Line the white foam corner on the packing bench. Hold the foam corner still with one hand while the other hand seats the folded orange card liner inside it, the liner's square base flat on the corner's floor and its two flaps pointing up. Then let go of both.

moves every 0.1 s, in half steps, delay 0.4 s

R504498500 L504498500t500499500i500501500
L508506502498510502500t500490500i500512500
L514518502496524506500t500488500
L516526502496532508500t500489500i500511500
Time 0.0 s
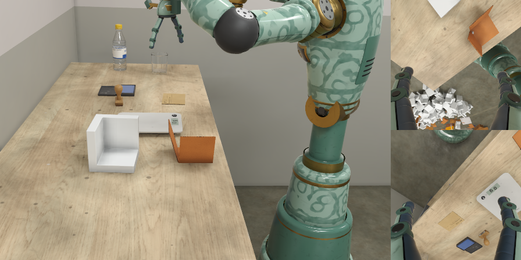C523 R528566592500600500434500425083t500451596i500549597e581530627 L479550502500600500565500576083t500550596i500451597e516534458

L518528504496536508500t500492499i500510499
L518530504496536508500t500494500i500511500
L518530504496536508500t500495500i500511500
L518528502496536508500t500495500i500505500
L518528502496536506500t500494500i500505500
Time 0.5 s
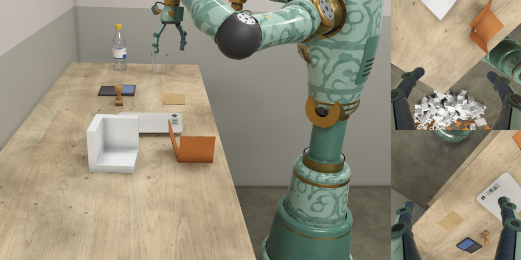C523 R528566592500600500434500424083t500451596i500549597e581530627 L481554502496600498578505563063t500537597i500463597e517537457

L518530504496534506500t500493500i500504500
L518530504494534508500t500503500
L516528502494536508500t500490498i500521494
L516528502496536508500t500496500i500501500
L518528502496536508500t500485497i500516495
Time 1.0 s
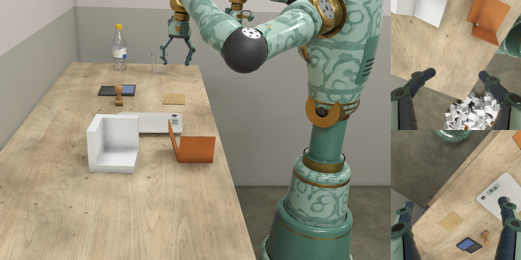C523 R528566592500600500434500425083t500451596i500549597e581530627 L485563503488599497593512533043t500528596i500475597e521543455

L518528504496536508500t500501501i500491502e518512490
L518530504496534508500
L516530502496534508500
L516528502496536508500t500502500
L518528502496536508500
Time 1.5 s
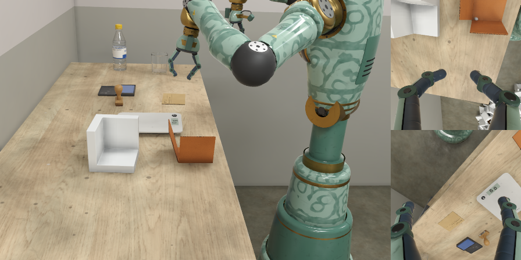C523 R528566592500600500434500425083t500451596i500549597e581530627 L489571504480598497598520501019t500518595i500488595e525549453

L518528502494536508500
L518530504494536508500
L516530504496536508500
L516528502496534508500
L518528502496534508500
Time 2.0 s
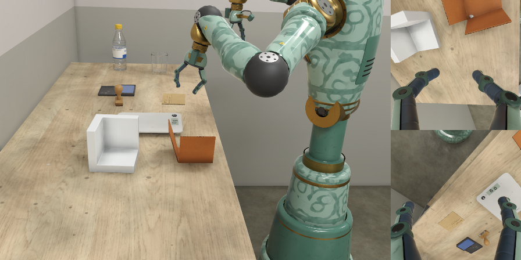C523 R528566592500600500434500425083t500451596i500549597e581530627 L492579505473596501591526468034t500523596i500478597e532553450

L518530502496536508500
L516530502496536508500e528514494
L516528502494536508500e530524498
L516528502496536508500e534528502
L516530504496536508500e530520500
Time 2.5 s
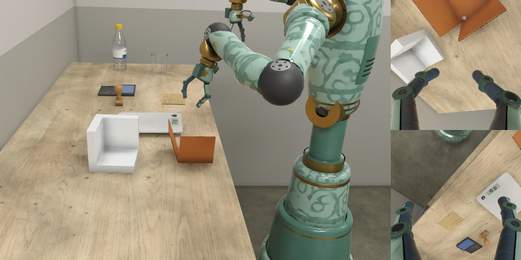C523 R528566592500600500434500425083t500451596i500549597e580530626 L496587506467594507574530439034t500523596i500478597e539557448

L516530502496534508500e530514498
L518528502496534508500e530514502
L518528502494536508500e528512500
L516528502494536508500e524510500
L516530502496536508500e528512504
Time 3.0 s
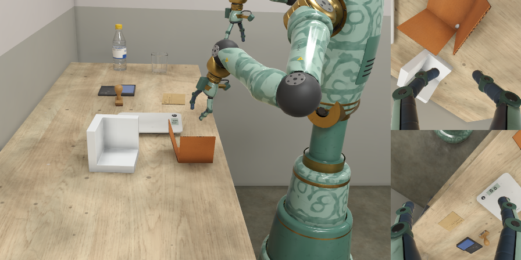C523 R528566592500600500434500425083t500451596i500549597e580530626 L499596507464592514547531417034t500523596i500478597e548562447

L516530502496536506500e528514504
L514522502496526506500e520512504
hold
hold
hold
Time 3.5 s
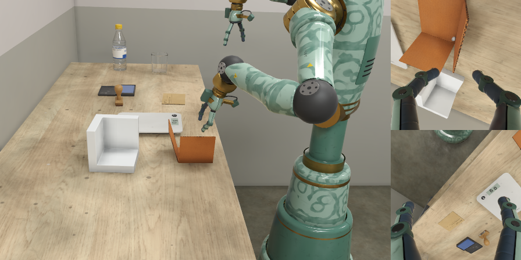C523 R528566592500600500434500425083t500451596i500549597e580530626 L503604507464590522516529406034t500523596i500478597e556565447

hold
hold
L504496500
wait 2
L504500500t500499500i500501500
L500508502t500495500i500505500
L498516504500502500500
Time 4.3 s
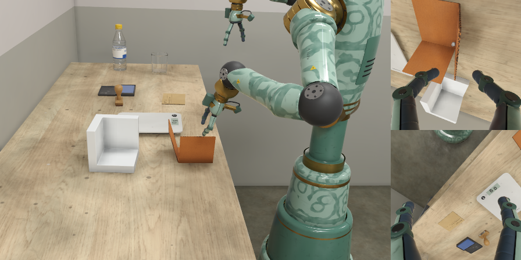C523 R528566592500600500434500424083t500451596i500549597e580530626 L504606508464590524507528404034t500523596i500478597e559567448

L496520506t500495500i500505500
L496520506t500495500i500505500
L496520506t500495500i500505500
L496520504t500495500i500505500
L496520504502500500500t500495500i500505500
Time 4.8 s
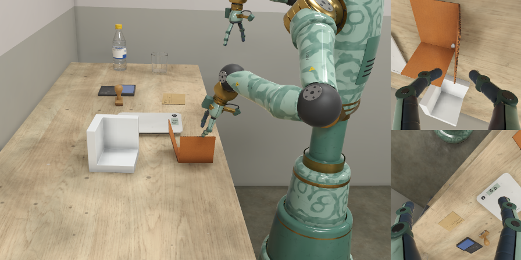C523 R528566592500600500434500425083t500451596i500549597e580530626 L504609508464590524507528404026t500518596i500482597e558567448

L496518504t500495500i500505500
Lt500495500i500505500
Lt500495500i500505500
Lt500495500i500505500
Lt500495500i500505500
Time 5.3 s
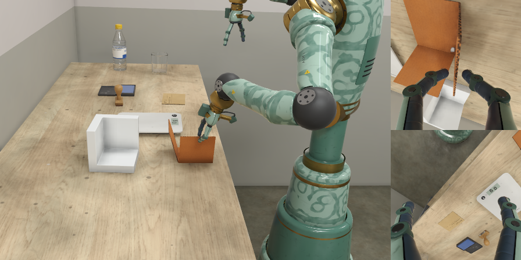C523 R528566592500600500434500424083t500451596i500549597e580530626 L502614510464590525507529405012t500511596i500488597e557570450

Lt500496500i500506500
Lt500496498i500507497
Lt500490494i500516491
L502500500t500484489i500523483
hold
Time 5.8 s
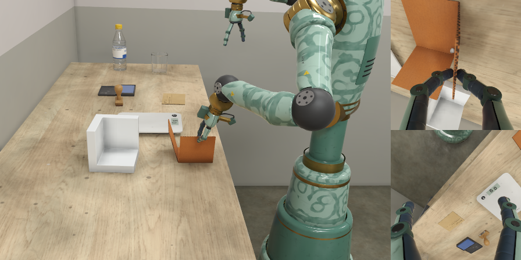C523 R528566592500600500434500425083t500450596i500549597e580530626 L501615510464590525507529405000t500505597i500493598e557570450

Lt500484490i500523484
L504498500498500500500i500523485
L504496502492500500500
L502494502484498500500
L502492502478498498500
L502492500474498498500
L502492496472498498500
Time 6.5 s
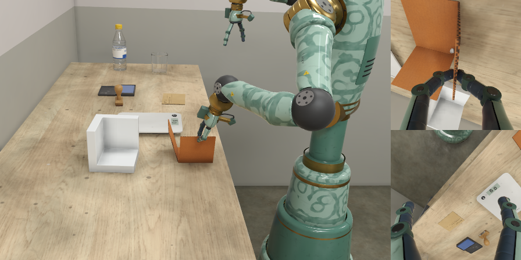C523 R528566592500600500434500425083t500451596i500549597e580530626 L501615510464590524507529404000t500504596i500495596e556570450

L504490494470500498500
L504490492470500498500
L504490488470498500500
L504488484470498500500
L504486482470498498500
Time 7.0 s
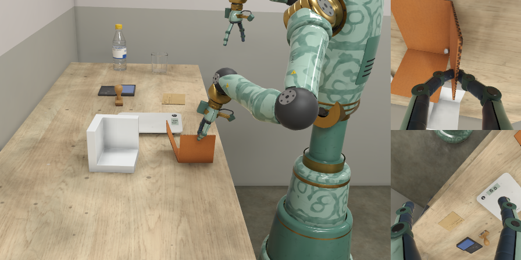C523 R528566592500600500434500425083t500451596i500549597e580530626 L501614509466594506508509401000t500504596i500495596e548571452

L504486476474498498500
L504486472478498500500
L504488474482498500500
L504490480486500500500
L504492488492500498500
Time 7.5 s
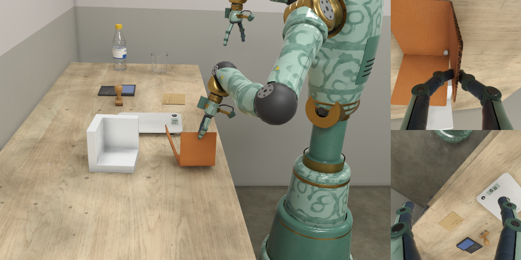C523 R528566592500600500434500425083t500451596i500549597e580530626 L502611506467592479509481402000t500504596i500495596e538570455

L504496496
hold
hold
L502496500
hold
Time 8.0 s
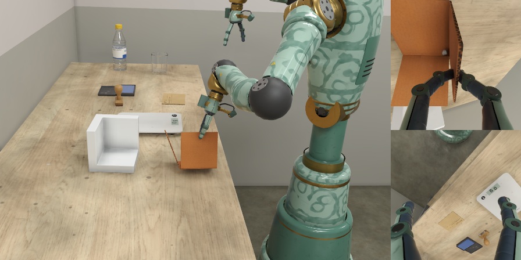C523 R528566592500600500434500424083t500451596i500549597e580530626 L502609500469588466510467406000t500504596i500495596e536567455

L502496500
L504494500
hold
hold
hold
hold
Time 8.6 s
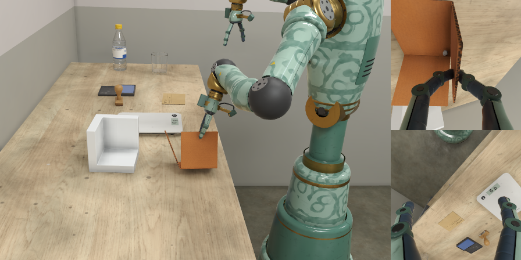C523 R528566592500600500434500425083t500451596i500549597e580530626 L502608500469589465510467406000t500504596i500495596e535567455

hold
L502496500
hold
hold
hold
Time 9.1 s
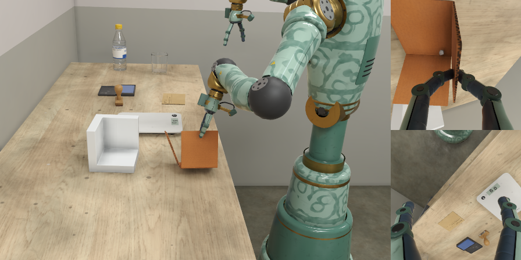C523 R528566592500600500434500425083t500451596i500549597e580530626 L502608500469589465510467406000t500504596i500495596e535567455

hold
hold
hold
L504496500
hold
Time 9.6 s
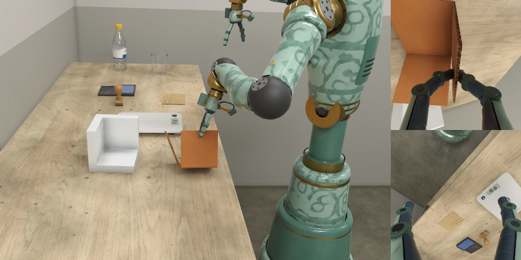C523 R528566592500600500434500425083t500451596i500549597e580530626 L502608500469589465510467406000t500504596i500495596e535567455

L502496498
hold
hold
hold
hold
L504496500e492492502
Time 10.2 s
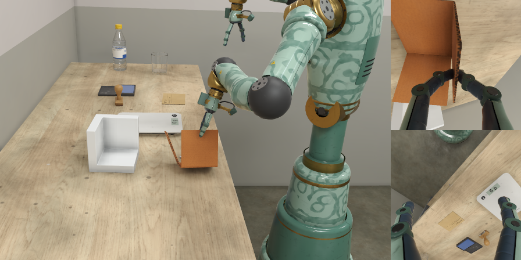C523 R528566592500600500434500425083t500451596i500549597e580530626 L502607500469589465510467406000t500504596i500495596e535566455

hold
hold
hold
hold
L502498500e492494502
L502496500e488488500
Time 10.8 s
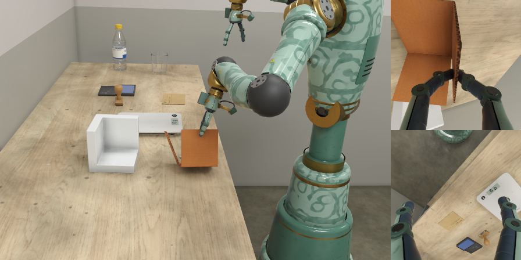C523 R528566592500600500434500424083t500451596i500549597e580530626 L502607500469588465510467406000t500504596i500495596e535565454

hold
hold
hold
hold
hold
L504496500
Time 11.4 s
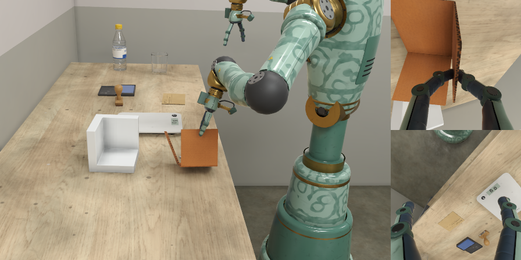C523 R528566592500600500434500425083t500451596i500549597e580530626 L502607500469589465510467406000t500504596i500495596e533564454

hold
L502498500
hold
hold
Le492494500
L504496500
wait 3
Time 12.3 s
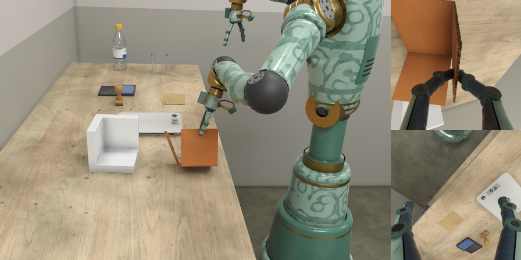C523 R528566592500600500434500425083t500451596i500549597e580530626 L502607500469589465510467406000t500504596i500495596e533564454

hold
L502496500
hold
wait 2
Le490486500
L504496498
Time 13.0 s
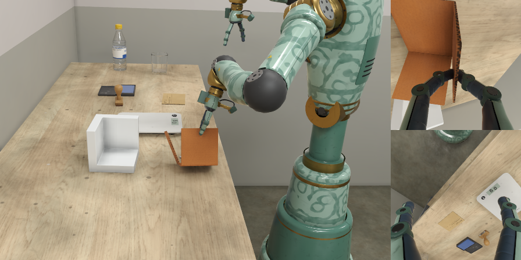C523 R528566592500600500434500425083t500451596i500549597e580530626 L502606500469589465510467406000t500504596i500495596e532563454

hold
hold
L502498500
hold
hold
hold
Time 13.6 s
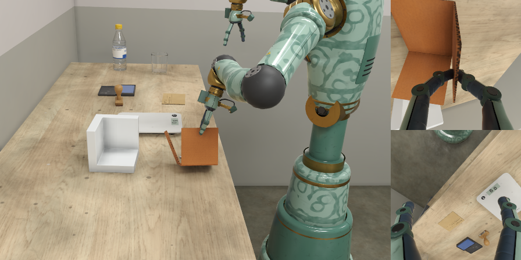C523 R528566592500600500434500424083t500451596i500549597e580530626 L502606500469589465510467406000t500504596i500495596e531561454

L504496500
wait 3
L504506482504500502500
L504514466510502502500
L507518458514502500500
L505516458514502500500
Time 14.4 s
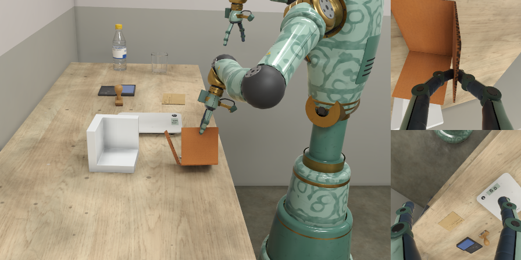C523 R528566592500600500434500425083t500450596i500549597e580530626 L502606500469589465510467406000t500504596i500495596e531561454

L497514460514508500500e564498477
L491510462514516498500e564504485
L483506464512522496500e558508491
L477504466512526496500e544508497
L474504468514528496500e534506498
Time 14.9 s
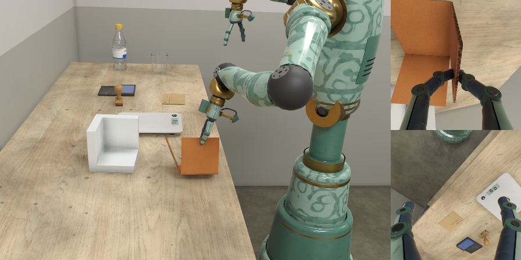C523 R528566592500600500434500425083t500450596i500549597e581530626 L503610491468591475508477403000t500504596i500495596e543558447

L474504468514530496500e524506500
L474504470514530496500e516508502
L474504470514530496500e506510504
L474502468514530496500e500510504
L472502468514530496500e492512506
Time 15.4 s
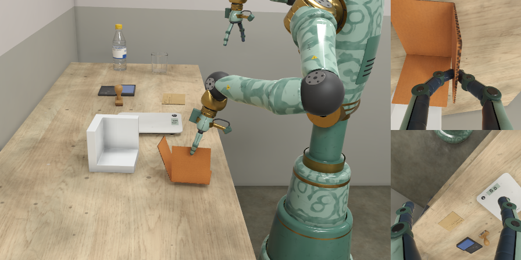C523 R528566592500600500434500424083t500450596i500549597e580530626 L496612482468595494486489402000t500504596i500495596e557560445

L472502470514530496500e486516510
L472504470514530496500e478520512
L474504470514530496500e472520514
L474502470514530496500e468518514
L476502472512526496500e464508511
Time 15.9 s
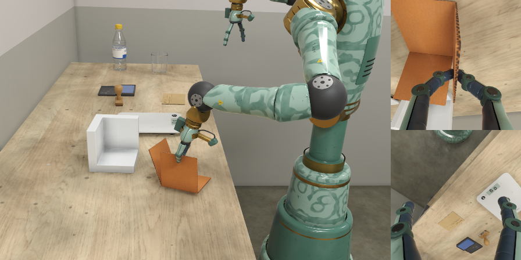C523 R528566592500600500434500425083t500450596i500549597e580530626 L489613474473595515460503409000t500504596i500495596e559562445

L482502478510522496500
L492500488
L498498496500504500500
L502498500500502500500
L504498500
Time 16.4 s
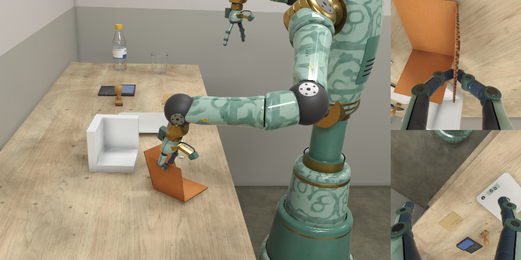C523 R528566592500600500434500425083t500450596i500549597e581530626 L481614466483593533438516423000t500503596i500495596e552566449

hold
Lt500488493i500518489
Lt500496498i500507497
Lt500501500i500499500
Lt500503500i500497500
Lt500505500i500495500
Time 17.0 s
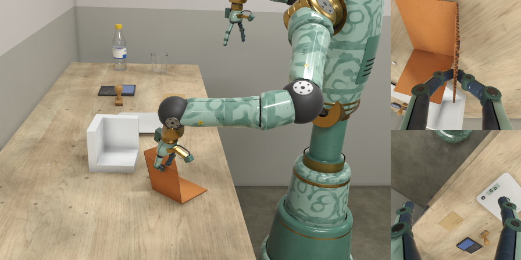C523 R528566592500600500434500425083t500450596i500549597e581530627 L480615465485593535435518426000t500504596i500495597e550566449

Lt500518499i500483499
Lt500524500i500477500
Li500481500
Lt500510500
hold
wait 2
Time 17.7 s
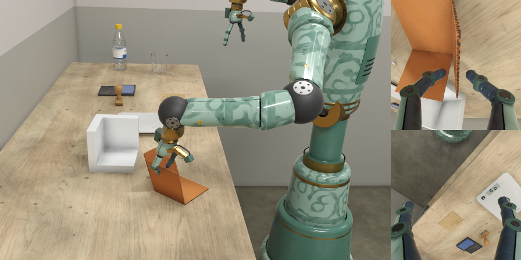C523 R528566592500600500434500425083t500450596i500549597e581530627 L480615465485593535435518426029t500521596i500481597e550566449

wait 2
L502494500
L502476502
L500456506498498500500
L490456526496490498500
L477464552494484494500
L465474573490478490500
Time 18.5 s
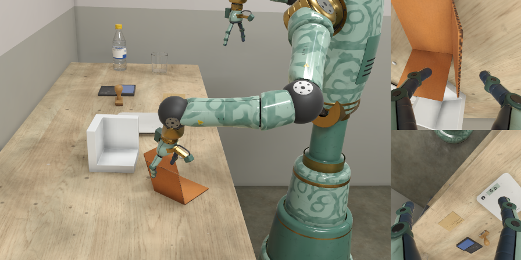C523 R528566592500600500434500425083t500450596i500549597e581530627 L480614465485593535435518426049t500530596i500470597e550566449

L459482583488474490500
L459486587488472490500
L461486585490472490500
L465486573490476490500
L471488562492480492500e428446529
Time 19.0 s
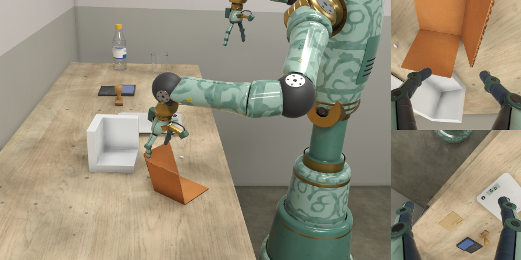C523 R528566592500600500434500425083t500450596i500549597e581530627 L475605475486595529445517418050t500530596i500470597e543562449

L477490556494482494500e434440531
L479492546494484494500e445462535
L481492538494484496500e463508537
L485492538494486496500e475542542
L485492540494488494500
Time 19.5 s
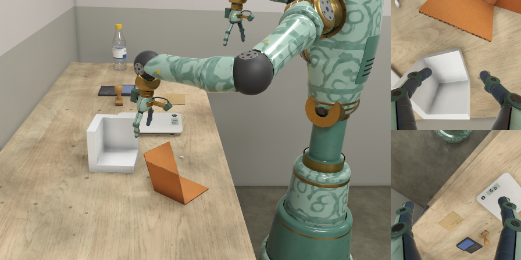C523 R528566592500600500434500425083t500450596i500549597e581530627 L465603496490598516466512407050t500530596i500470597e523552456

L479492550494486494500
L469490570492478492500
L463486581490474490500
L463484581490476492500
L473486562492482494500
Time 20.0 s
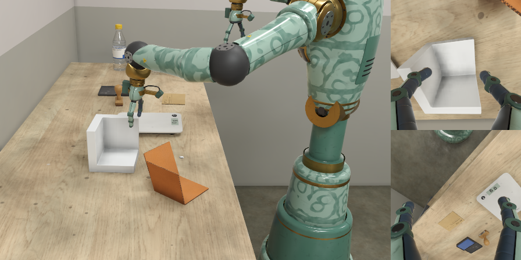C523 R528566592500600500434500424083t500450596i500549597e581530627 L459601506493599510480508402050t500530596i500470597e514554466

L488490530
L500494506498498500500
hold
hold
hold
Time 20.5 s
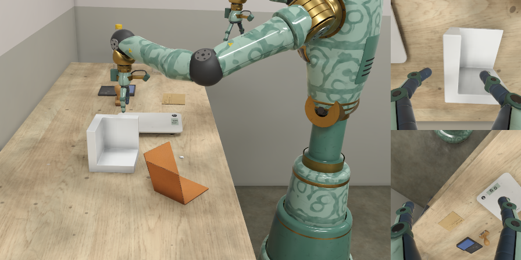C523 R528566592500600500434500425083t500450596i500549597e581530627 L450599525500600501500501400050t500530596i500470597e503561491

L504508500t500495500i500505500
L504518500
L504522498t500495500i500505500
L504522498t500495500i500505500
L504522498t500495500i500505500
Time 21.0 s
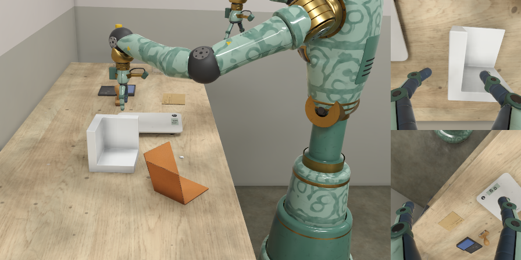C523 R528566592500600500434500424083t500450596i500549597e581530627 L449598526500600500501500400050t500530596i500470597e503560492

L504522498t500495500i500505500
L504522498t500495500i500505500
L504518498t500495500i500505500
L504510500t500495500i500505500
Lt500495500i500505500
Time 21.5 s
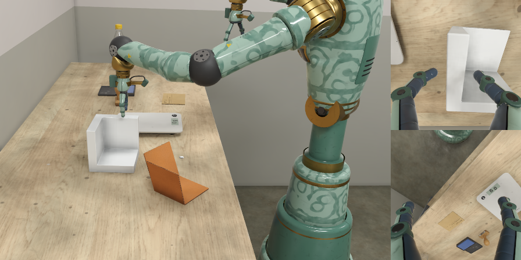C523 R528566592500600500434500425083t500450596i500549597e581530627 L449604525500600500501500400035t500523596i500477597e504562493

Lt500495500i500505500
Lt500499500i500502500
Lt500494497i500511496
Lt500488494i500520491
Lt500483492i500525487
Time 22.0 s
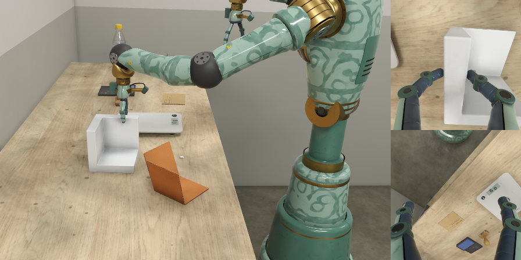C523 R528566592500600500434500424083t500450596i500549597e581530627 L449609525500600500501500400022t500516596i500483597e504564493

Li500523489
Li500523489
hold
L506498502500498500500
L522498510500492500500
L540496521500486500500
L552496527500482500500
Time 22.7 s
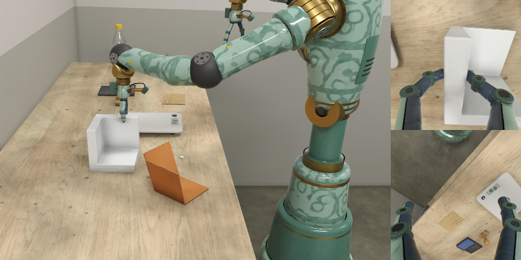C523 R528566592500600500434500424083t500450596i500549597e581530627 L449609525500600500501500400017t500514596i500486596e504564493

L556498531500480500500
L558498533500480500500
L554498531500480500500
L546498525500482500500
L536498519500486500500
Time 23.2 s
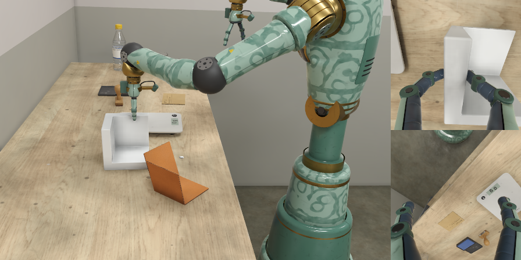C523 R528566592500600500434500425083t500450596i500549597e581530627 L457608530500600500512500401017t500514596i500486596e506566491

L522498510
hold
hold
hold
R486512482502492512500t500508500i500488500 Lt500492497i500512496
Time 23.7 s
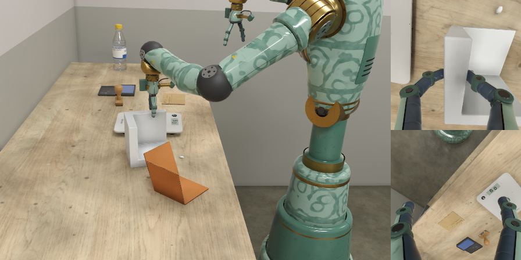C523 R528566592500600500434500425083t500450596i500549597e581530626 L468609537500600500527500404017t500514596i500486596e509570489

R471524464506482524500t500512500 Lt500499500i500501500
R465528453508478530500t500511500i500489500 Lt500502500i500498500
R465528453506478532500t500509499i500490499 Lt500504500i500496500
R465530455506478530500t500507500i500496500 L504496500t500507500i500494500
R465530457506478530500t500506500i500496500 L504492500
R465530455506480530500t500500501i500493500 L504476500
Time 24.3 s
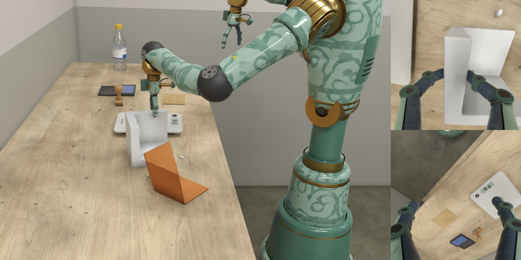C523 R524569588492600502439497421072t500457597i500540598e578532625 L468609537500600500527500404019t500514596i500485596e510571489

R465528455508480530500t500512500i500473495 L504458496498498502500
R465528455508478530500t500500499i500499500 L506460482492492504500
R465528457506478530500t500504499i500497499 L508474466484486506500t500501500e494478480
R465530457506478530500t500496499i500513501 L513492456478482508500e494474472
R465530455506480530500t500498500 L513504450476480508500
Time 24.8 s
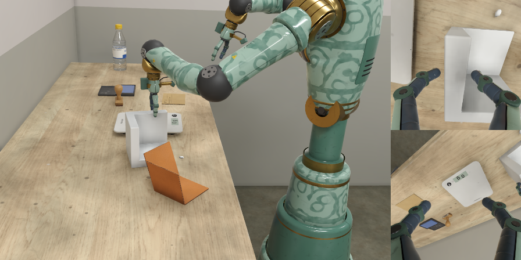C523 R513577576464593503459487410053t500468597i500531597e573538620 L468607537500600500527500404032t500522596i500479597e509570489

R463530455506480530500 L513508448476480508500
R463530457508478530500 L513510448474480510500e504488478
R465530457508478530500 L515510448474478510500e500482480
R465530457506478530500 L513510448474478510500
R465530457506480530500 L513510448474478508500
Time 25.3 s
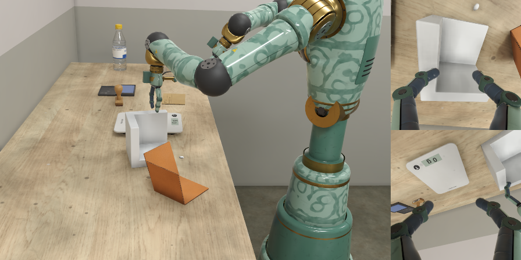C523 R502585564440580499481485403046t500471596i500527597e568545614 L470602528496599485539488409034t500523596i500478597e508565483

R465530457506480530500 L513510448476478508500
R463528457506478530500 L513510446476480510500
R463528457506478530500 L513510448474480510500e502490488
R463528457508480530500 L511510452476480508500e498488492
R465528461506482528500 L511506460480484506500e500492494
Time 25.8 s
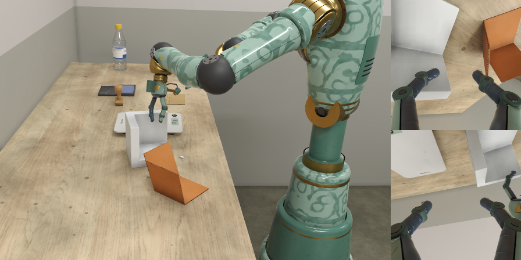C523 R491593553422561489505489401050t500470596i500530597e564555605 L473605513494592461557471423034t500523596i500478597e509562477

R480518476504488518500 L508502476488490504500
hold
L504500500
R504498502500500500500
R502498500t500505500i500495500 Lt500496500i500505500
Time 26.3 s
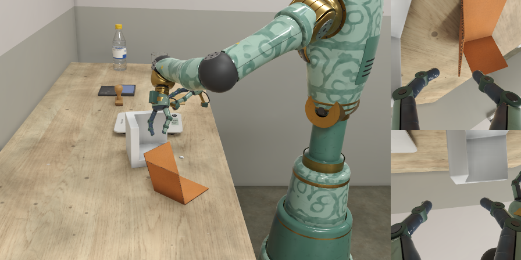C523 R480601541411540476525499403050t500470596i500530597e563566593 L475608500496581441572462442034t500523596i500478597e510559473

R500504500 L502506494
R496512500t500505500i500495500 L504514486t500495500i500505500
R494518498t500505500i500495500 L504516484t500496500i500505500
R494516498t500505500i500495500 L504516484502500502500t500496500i500505500
R496516498t500505500i500495500 L504518484t500496500i500505500
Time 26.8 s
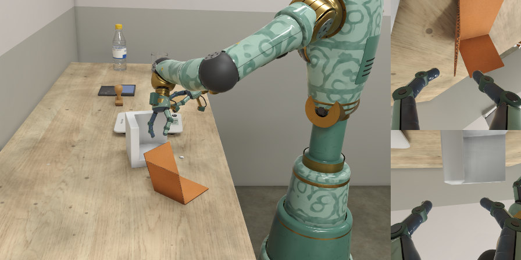C523 R479602540411537475527500404049t500470596i500530597e563567591 L475608499497580440573461444033t500522596i500479597e510559473

R496516500t500505500i500495500 L504518486t500496500i500505500
R494516498t500505500i500495500 L504516486t500496500i500505500
R496514498t500505500i500495500 L502514486t500496500i500505500
R500508500t500505500i500495500 L502508492t500496500i500505500
Rt500505500i500495500 Lt500496500i500505500
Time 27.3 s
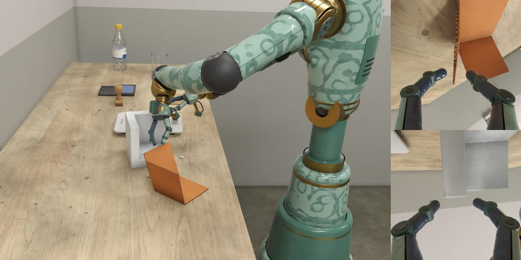C523 R477606540411537475527500404033t500479596i500522597e564570587 L475613495496580440574462444018t500515596i500486597e512559471

Rt500502500i500499500 Lt500496500i500505500
Rt500506497i500489496 Lt500496500i500505500
Rt500512494i500480491 Lt500496500i500504500
Rt500517492i500475487 Lt500498499i500505498
Rt500516493i500477489 Lt500492496i500514492
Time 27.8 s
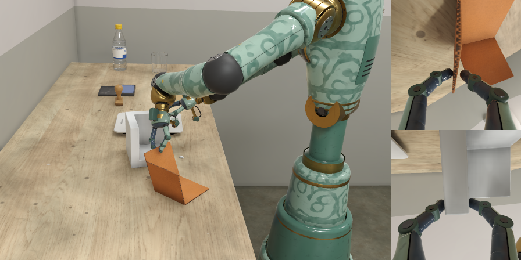C523 R476610539411537475527500404021t500485597i500517597e564571583 L475616492496580440573462444005t500509596i500493597e512559470

Ri500477489 Lt500487492i500521485
L504498500500500502500t500484491i500522484
Li500522485
hold
Lt500485491
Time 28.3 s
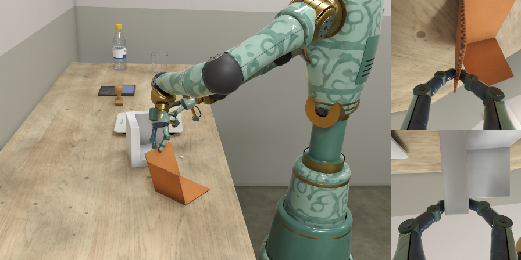C523 R476610539411537475527500404017t500487596i500515596e564571583 L475616492496580440573462444000t500506596i500497597e512559470

hold
hold
R504496500
R506494500
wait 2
R504498500
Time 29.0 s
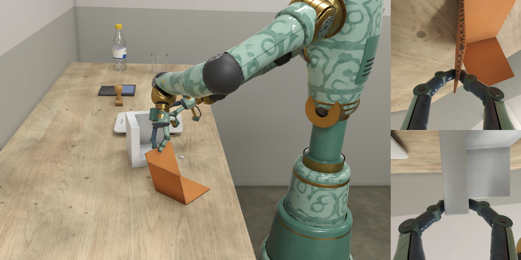C523 R476610539411537475527500404017t500487596i500515596e564571583 L475616492495580440574462444000t500505596i500497596e512559470

hold
L506498498504500504500
L510496494508500510500
L514494488512502516500
L518494486518502522500
L522496486520502524500
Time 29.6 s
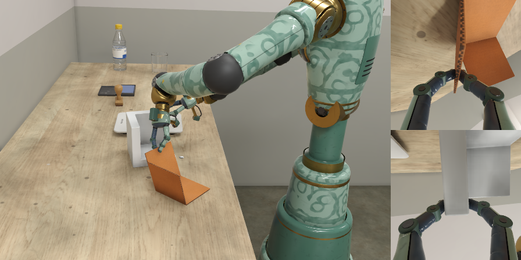C523 R476609539411537475527500404017t500487596i500515596e564571584 L475616492495580440574462444000t500505596i500497596e512559470

L522496486520502526500
L522496486520502526500
L522496486520502526500
L522496484520502524500
L524498486520504524500
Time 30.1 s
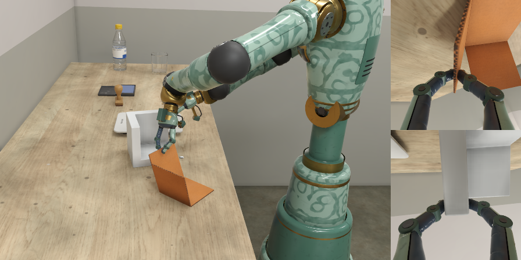C523 R476609539411537475527500404017t500487596i500515596e564571584 L478616490482585451577482439000t500505595i500497596e515550463

L524496496516510518500
L520492514506520506500
L516490528498528498500t500487493i500523483
L513490534496530496500
L515492534496532496500
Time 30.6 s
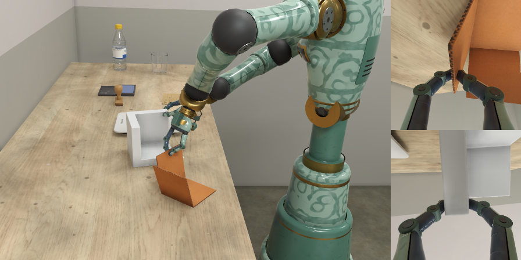C523 R476609539411537475527500404017t500487596i500515596e564571584 L483615486460586467577511437000t500504595i500496597e516533459

L516494532496532498500
L518496530498532500500
L520496530500532500500
L520498528500532500500
L520498526500530500500
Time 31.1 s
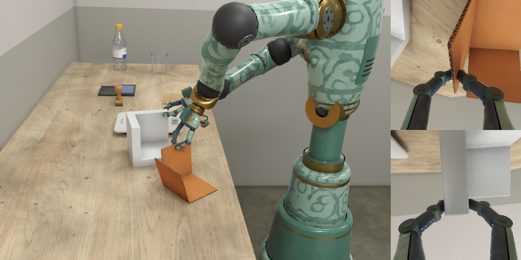C523 R476609539411537475527500404017t500487596i500515596e564571584 L487613493454586479559512420000t500505595i500496597e516532459

L516498520500524500500
L514498516500520500500
L510498510500514500500
hold
L504498502
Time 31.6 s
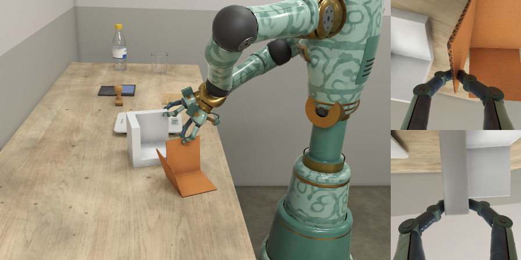C523 R476609539411537475527500404017t500487596i500515596e564571584 L491613501450586492534511407000t500505595i500496597e516533459

hold
hold
L506494508502500510500
L510488518502500520500
L512486522502500524500
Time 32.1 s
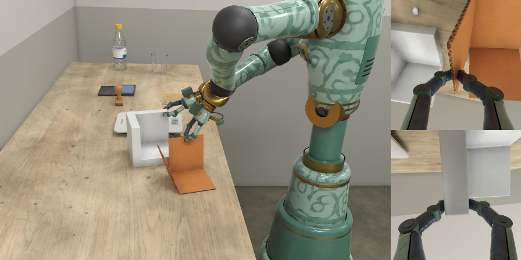C523 R476609539411537475527500404017t500487596i500515596e564571584 L493613504449586497524511404000t500505595i500496597e516533459

L510486526502500522500
L506488528502500518500
L500490532502500512500
L492494532500500504500
L486496530500500496500
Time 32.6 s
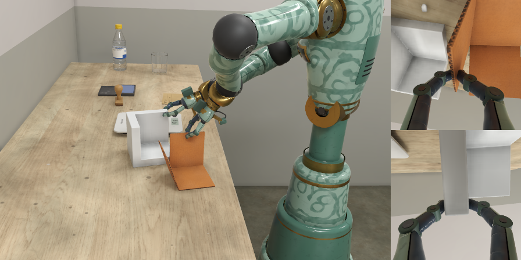C523 R476609539411537475527500404017t500487596i500515596e564571584 L494611507440580498523515404000t500505595i500496597e516538458

L482496526500500490500
L476494522500502488500
L474496520500502486500
L472496516502502486500
L470496512504502490500
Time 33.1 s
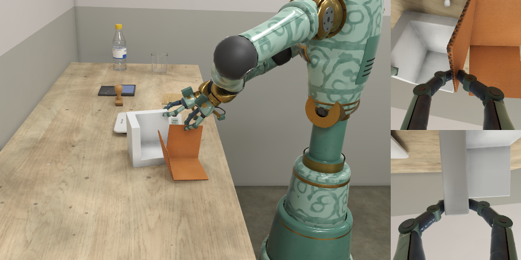C523 R476609539411537475527500404017t500487596i500515596e564571584 L492609515434575499522517404000t500505595i500497597e517548460

L468496510506504492500
L470498508510506494500
L472498506514508498500
L474498504518510502500
L476500504522510506500
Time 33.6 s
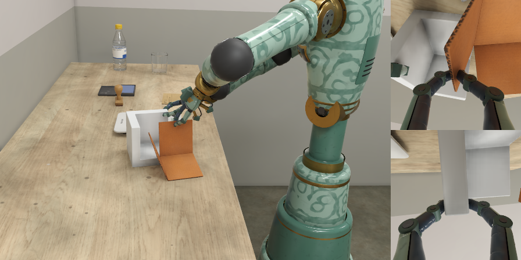C523 R476609539411537475527500404017t500487596i500515596e564571584 L484609520443582501522516404000t500505595i500496597e515549461

L478500506526510508500t500488494i500524482
L480502508526510508500
L482502512526512508500
L486502516524512508500t500490495i500526481
L488500520522510508500
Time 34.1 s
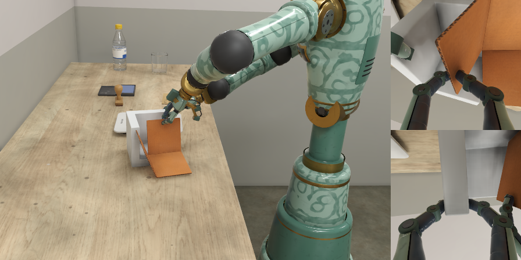C523 R476609539411537475527500404017t500487596i500515596e564571584 L476609521445582516515529405000t500504595i500496597e515545460

R504498498500500500500 L490500524520510508500t500492496i500528479
L492500522518508506500t500488494i500528481
L496502520514506506500
L498502512508504504500i500524483
hold
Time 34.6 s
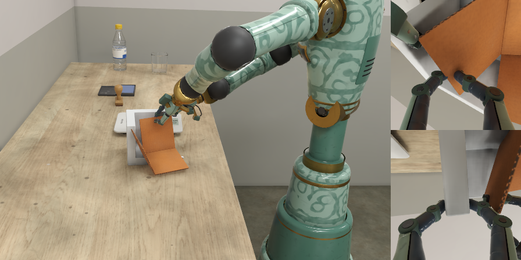C523 R476609540411537475527500404017t500487596i500515596e564571584 L471609525442572539503549413000t500503594i500492599e516543460

hold
hold
Rt500508497i500488495 Lt500494497i500513493
Rt500499500i500499500 Lt500499500i500501500
Rt500498500i500502500 Lt500502500i500498500
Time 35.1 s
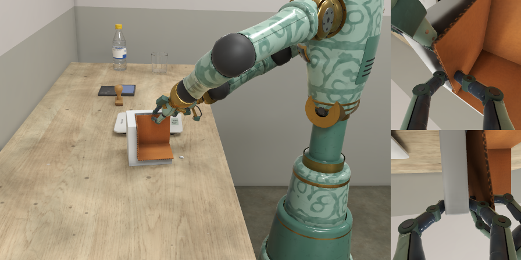C523 R476609539411538475527500404017t500486596i500514597e564571584 L469609529442565548497557418000t500503594i500495597e516546460

Rt500497500i500504500 Lt500505500i500497499
Rt500498500 Lt500512501i500489499
Lt500528501i500476498
Rt500499500 Lt500523502i500478499
Rt500499500i500501500 Lt500514501i500486499
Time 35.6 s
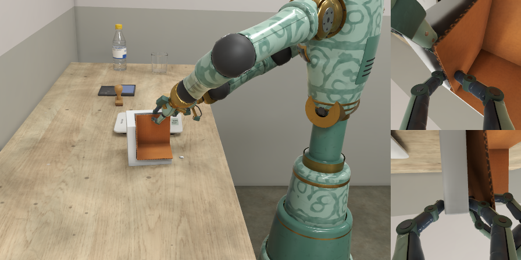C523 R476609539411538475527500404022t500484596i500516597e564571584 L469609529442565548497558418001t500504594i500492598e516547460

Rt500499500 Li500493500
Lt500501500i500498500
hold
hold
R506492502 L506486500
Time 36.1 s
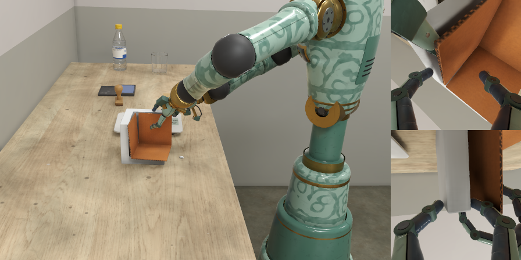C523 R476609539411538475527500404026t500482596i500519597e564571584 L469610529442565548497558418048t500530596i500471597e516547460

R510482502t500499500 L508468502498498498500
R514474504 L508460506490496494500
R518472508 L502462512482496490500
R522474514e500482534 L498470514476494488500
R526476522500502500500 L498476516472494486500
R528478530 L496480516470494484500
R531480536500504500500 L496484516472494482500
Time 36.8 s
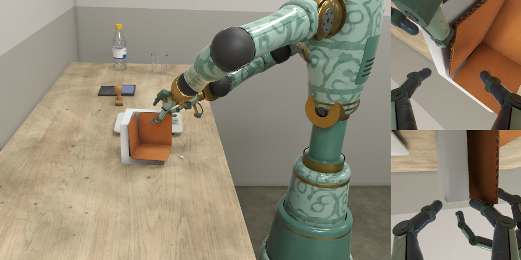C523 R477606540411538475527500404028t500481596i500519597e564570587 L470605530442568545499555417050t500531596i500470597e515543460

R533480540 L496490516472494482500
R533480540500504500500 L496494516470494484500
R531482538 L498500516472494486500
R529484536500502502500 L498506514472494486500
R526486530500502502500 L498508512476494486500
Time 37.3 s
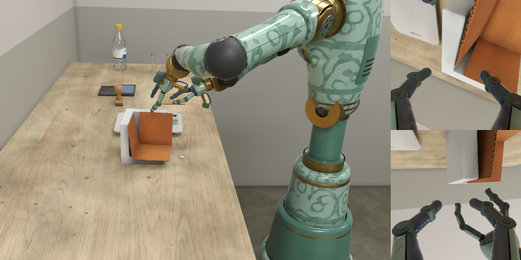C523 R484601546410538477525500403028t500480596i500519597e566566598 L468599533451584524510533406050t500531596i500470597e512550466

R522486524500502500500 L500506512480494490500
R516490516 L502504506488496494500
L502500502
L502498500498500500500
hold
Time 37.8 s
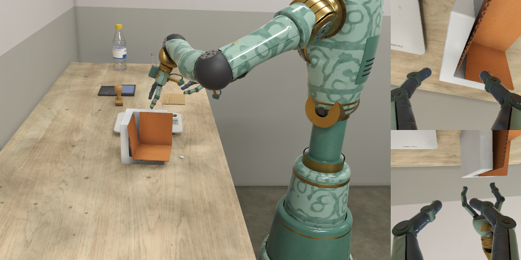C523 R491596556410537479523500403028t500480596i500519597e572565609 L467600537464593499518506402050t500531596i500470597e508560479

hold
L508506498502510492500t500496500i500505500
L514514498502522484500t500490500i500514499
R504498500 L514522496502524482500t500496500i500506500
L512528498502522484500t500502500i500498500
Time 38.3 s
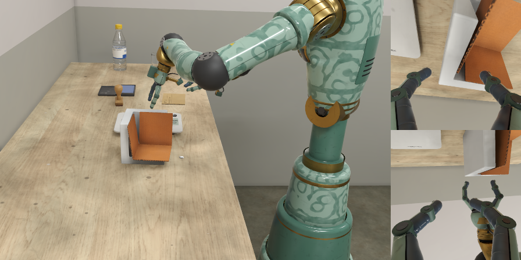C523 R492595558410538479522500403028t500480596i500519597e574564611 L466601538467594493520500402050t500531596i500470597e507561483

L510532498502514490500
L508536500500506496500
L504536500
L502532500
L504520498
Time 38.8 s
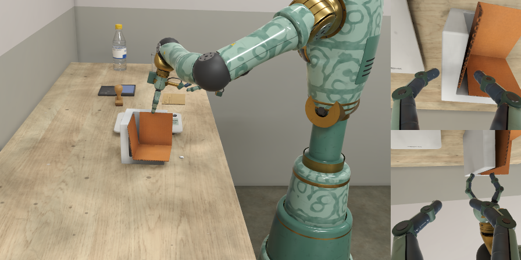C523 R493595558410538479522500403028t500480596i500519597e574564611 L469606537477597499504500400038t500525596i500477597e507562481

L504506500
hold
hold
Lt500495500i500505500
hold
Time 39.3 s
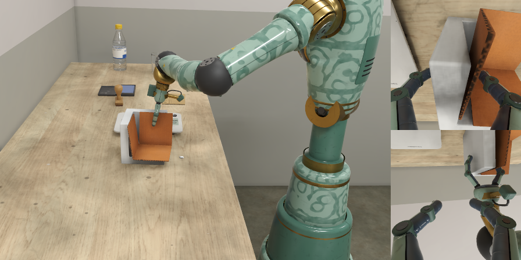C523 R493595558410538479522500403028t500480596i500519597e574564611 L469614537479598500502500400045t500528596i500472597e508565482

Lt500495500i500505500
Lt500495500i500505500
Lt500495500i500505500
Lt500495500i500505500
Lt500495500i500505500
Lt500497499i500504499
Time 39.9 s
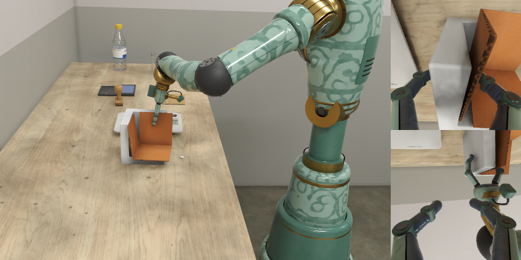C523 R493595558410538479522500403028t500480596i500519597e574564611 L469614537479598500502500400037t500524596i500476597e508565482

Lt500492498i500512497
Lt500487495i500521492
Lt500484494i500524490
hold
Lt500484494i500522490
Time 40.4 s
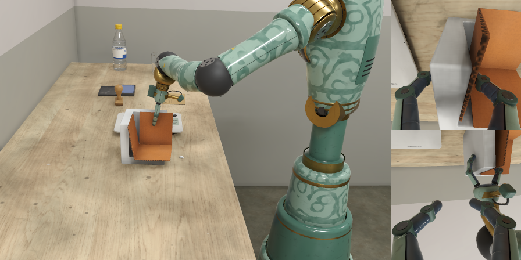C523 R493595558410538479522500403028t500480596i500519597e574564611 L469614537479598500502500400029t500519597i500480597e508565482

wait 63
L486498490
L470498478
L460498471
L458498469
L456498469
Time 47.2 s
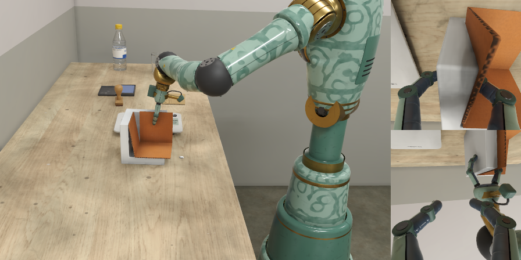C523 R493595558410538479522500403028t500480596i500519597e574564611 L469614537479598500502500400020t500516596i500485596e508565482

L458496471
L464496475
L472498480
L486498488
hold
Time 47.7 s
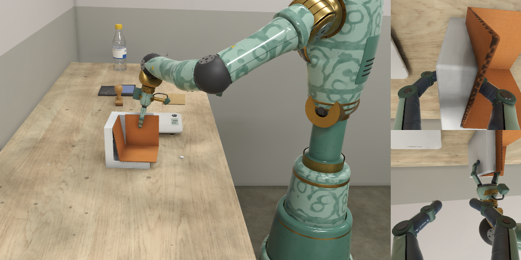C523 R493595558410538479522500403028t500480596i500519597e574564611 L458615530479598500502500400020t500516596i500485596e508563482

hold
hold
hold
hold
hold
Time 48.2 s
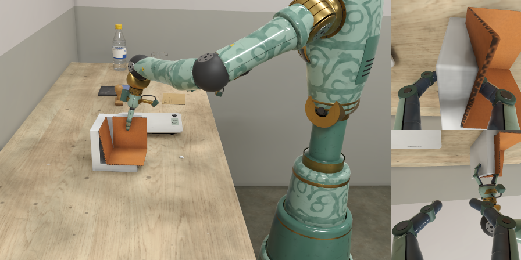C523 R493595558410538479522500403028t500480596i500519597e574564612 L452615526479598500502500400020t500516596i500485596e507562483

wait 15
Li500522491
Lt500492497i500512496
Lt500501500i500501500
Lt500502500i500498500
Lt500504500i500496500
Lt500510500i500490500
Lt500513500i500487500
Lt500510500i500490500
hold
Li500498500
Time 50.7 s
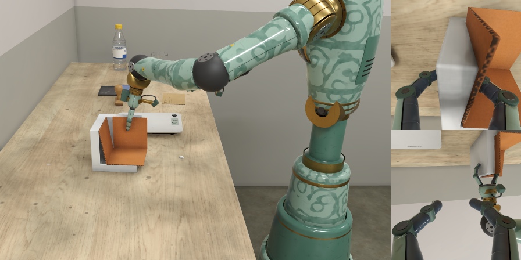C523 R493595558410538479522500403028t500480596i500519597e574564611 L452615526479598500502500400027t500519596i500481596e507562483

hold
hold
L502496500
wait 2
L504486500
L506466500
L510450498
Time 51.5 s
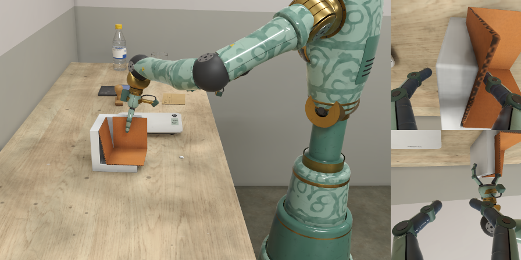C523 R493595558410538479522500403028t500480596i500519597e574564611 L452614526479598500502500400050t500531596i500470596e507562483

L512444498
L522442496
L542446493
L560448489
L568450485
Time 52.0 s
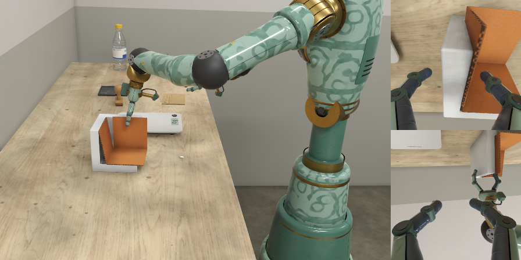C523 R493595558410538479522500403028t500480596i500519597e574564611 L452609526479598500502500400050t500531596i500470596e506560481

L566456487
L556464489
L538474495
L518486498
hold
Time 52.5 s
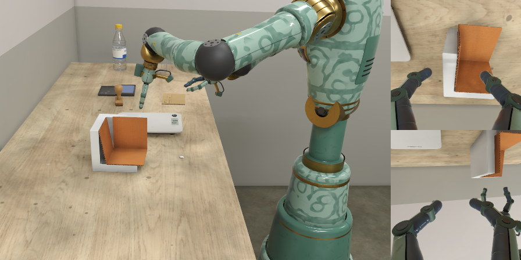C523 R493595558410538479522500403028t500480596i500519597e574564612 L464595524479598500502500400050t500531596i500470596e509551471

hold
L490502496502484500500
L478506492506470498500
L472508490508464498500
L472508490506462498500
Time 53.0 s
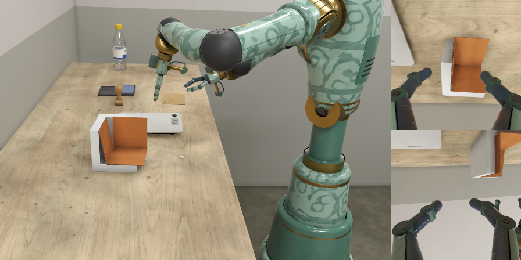C523 R493595558410538479522500403028t500480596i500519597e574564612 L471589522479598500502500400050t500531596i500470596e510546466

L472508492506462498500
L472508492506462500500
L472508490506462500500
L474508490506462498500
L474508492506462498500
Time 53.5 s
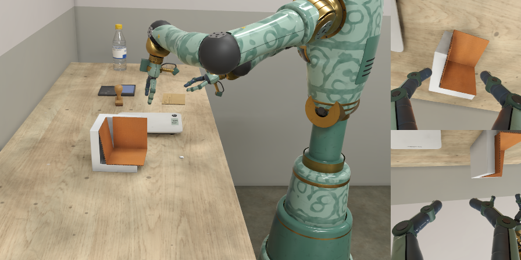C523 R493595558410538479522500403028t500480596i500519597e574564611 L465591520481598499526504404050t500531596i500470596e510548468

L472508492506462500500
L472508492506462500500
L472508490506462498500
L474508490506464498500
L474506492506464500500
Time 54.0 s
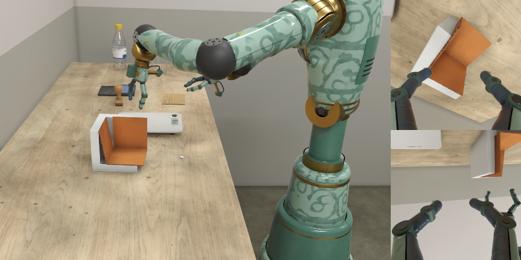C523 R493595558410538479522500403028t500480596i500519597e574564612 L457594518483599498558509419050t500531596i500470596e508552472

L472506492506462500500
L472508492506462500500
L472508490506462498500
L472506490506462498500
L474508492506464500500
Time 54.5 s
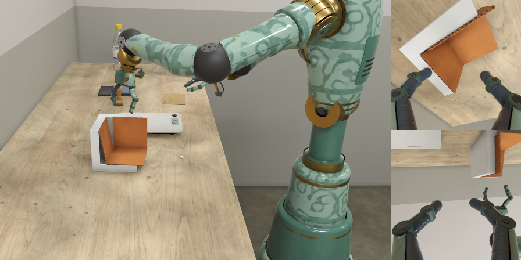C523 R493595558410538479522500403028t500480596i500519597e574564612 L449597515485599498582512444050t500531596i500470596e506555478

L474508492506464500500
L474508490506462498500
L476506490506464498500
L488502494504478500500
hold
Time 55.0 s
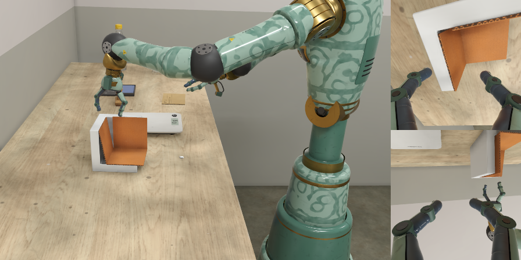C523 R493595558410538479522500403028t500480596i500519597e574564612 L441599513487599499596513477050t500531596i500470596e504557485

L504498500
hold
hold
hold
hold
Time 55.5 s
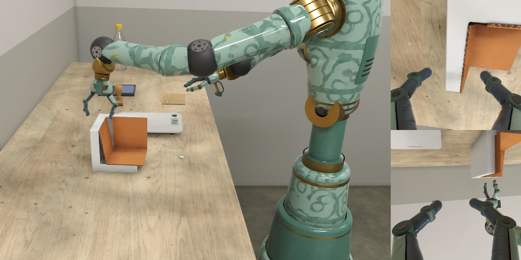C523 R493595558410538479522500403028t500480596i500519597e574564612 L435601511488599500599512501050t500531596i500470596e501556492

L506496498
hold
hold
hold
L506516502t500496500i500505500
L504534502t500491500i500513499
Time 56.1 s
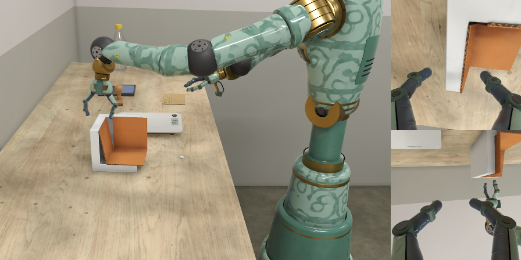C523 R493595558410538479522500403028t500480596i500519597e574564612 L435601511488599500599512501050t500531596i500470596e501556492

L504538502t500496500i500505500
L504534502t500501500i500497500
L506534500
L506530500
L506518500
hold
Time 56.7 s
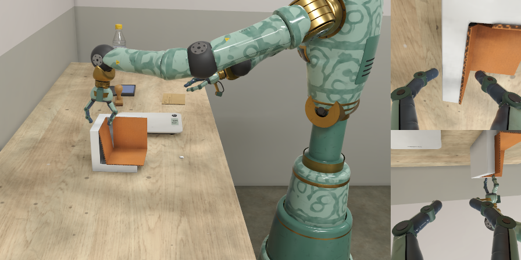C523 R493595558410538479522500403028t500480596i500519597e574564612 L435607511488599500599512501036t500525596i500478596e501558494

hold
hold
Lt500495500i500505500
hold
Lt500495500i500505500
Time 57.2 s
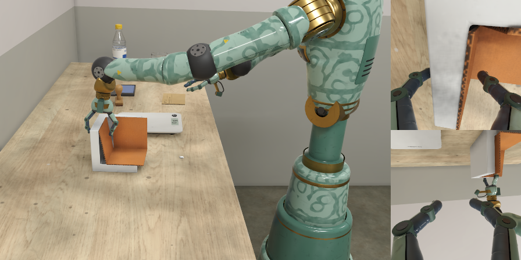C523 R493595558410538479522500403028t500480596i500519597e574564612 L435614511488599500599512501045t500528596i500472596e502560498

Lt500496500i500505500
Lt500496500i500505500
Lt500496500i500505500
Lt500496500i500505500
Lt500500501i500501500
Lt500496499i500507498
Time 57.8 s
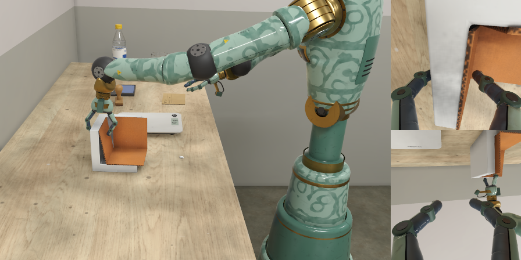C523 R493595558410538479522500403028t500480596i500519597e574564612 L435614511488599500599512501033t500522596i500478596e502560498

Lt500490497i500516495
Lt500483494i500524491
hold
Lt500483494i500521491
Li500522491
hold
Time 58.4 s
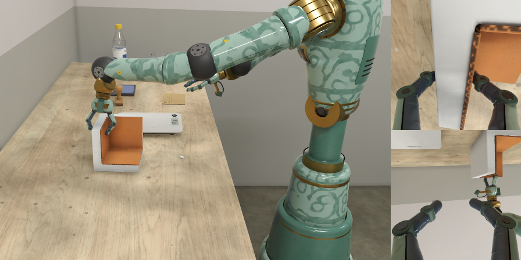C523 R493595558410538479522500403028t500480596i500519597e574564612 L435614511488599500599512501022t500517596i500484596e502560498

Li500523490
Lt500485494i500523489
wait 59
Lt500486495i500521491
Lt500494498i500510497
Lt500501500i500499500
Lt500502500i500497500
Lt500504500i500496500
Lt500513500i500487500
Lt500514500i500487500
Lt500510500i500490500
hold
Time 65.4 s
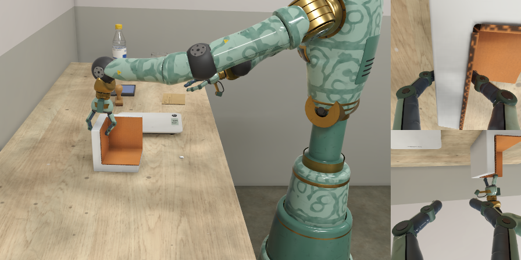C523 R493595558410538479522500403028t500480596i500519597e574564612 L435614511488599500599512501025t500518596i500482596e502560498

hold
hold
hold
hold
hold
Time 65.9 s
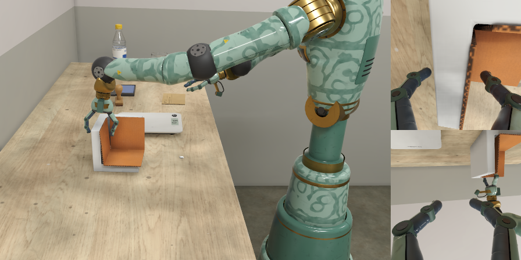C523 R493595558410538479522500403028t500480596i500519597e574564612 L435614511488599500599512501051t500531596i500469597e502560498

hold
L506478500
L506454500
L506440498
L506434500
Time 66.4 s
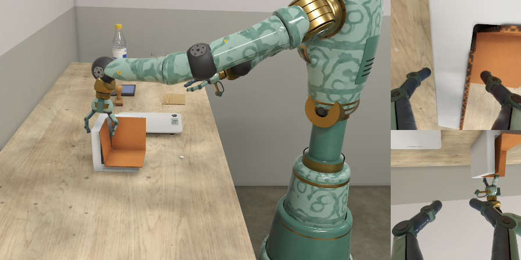C523 R493595558410538479522500403028t500480596i500519597e574564612 L435614511488599500599512501051t500531596i500469597e502560498

L522436500e503482462
L544440497
L568446493
L582448495
L580454497
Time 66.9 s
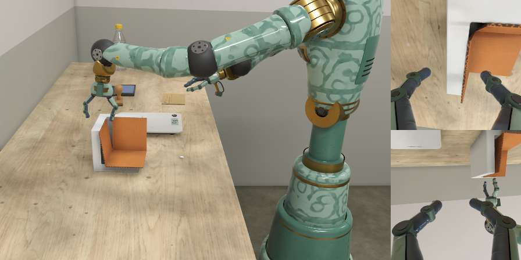C523 R493595558410538479522500403028t500480596i500519597e574564612 L435601511488599500599512501052t500531596i500469597e501557493

L568462497
L544476499
L520490500
hold
hold
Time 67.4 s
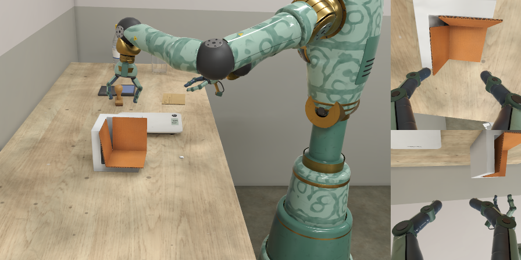C523 R493595558410538479522500403028t500480596i500519597e574564612 L453588510488599500599512501052t500531596i500469597e508552473

hold
hold
hold
hold
hold
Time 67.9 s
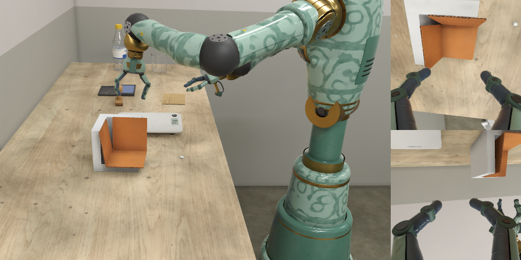C523 R493595558410538479522500403028t500480596i500519597e574564612 L456586510488599500599512501052t500531596i500469597e510549468

hold
hold
hold
hold
hold
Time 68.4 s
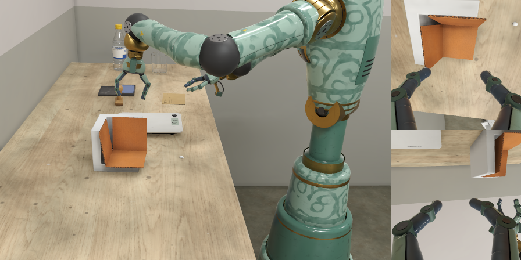C523 R493595558410538479522500403028t500480596i500519597e574564612 L456586510488599500599512501052t500531596i500469597e510549468

done
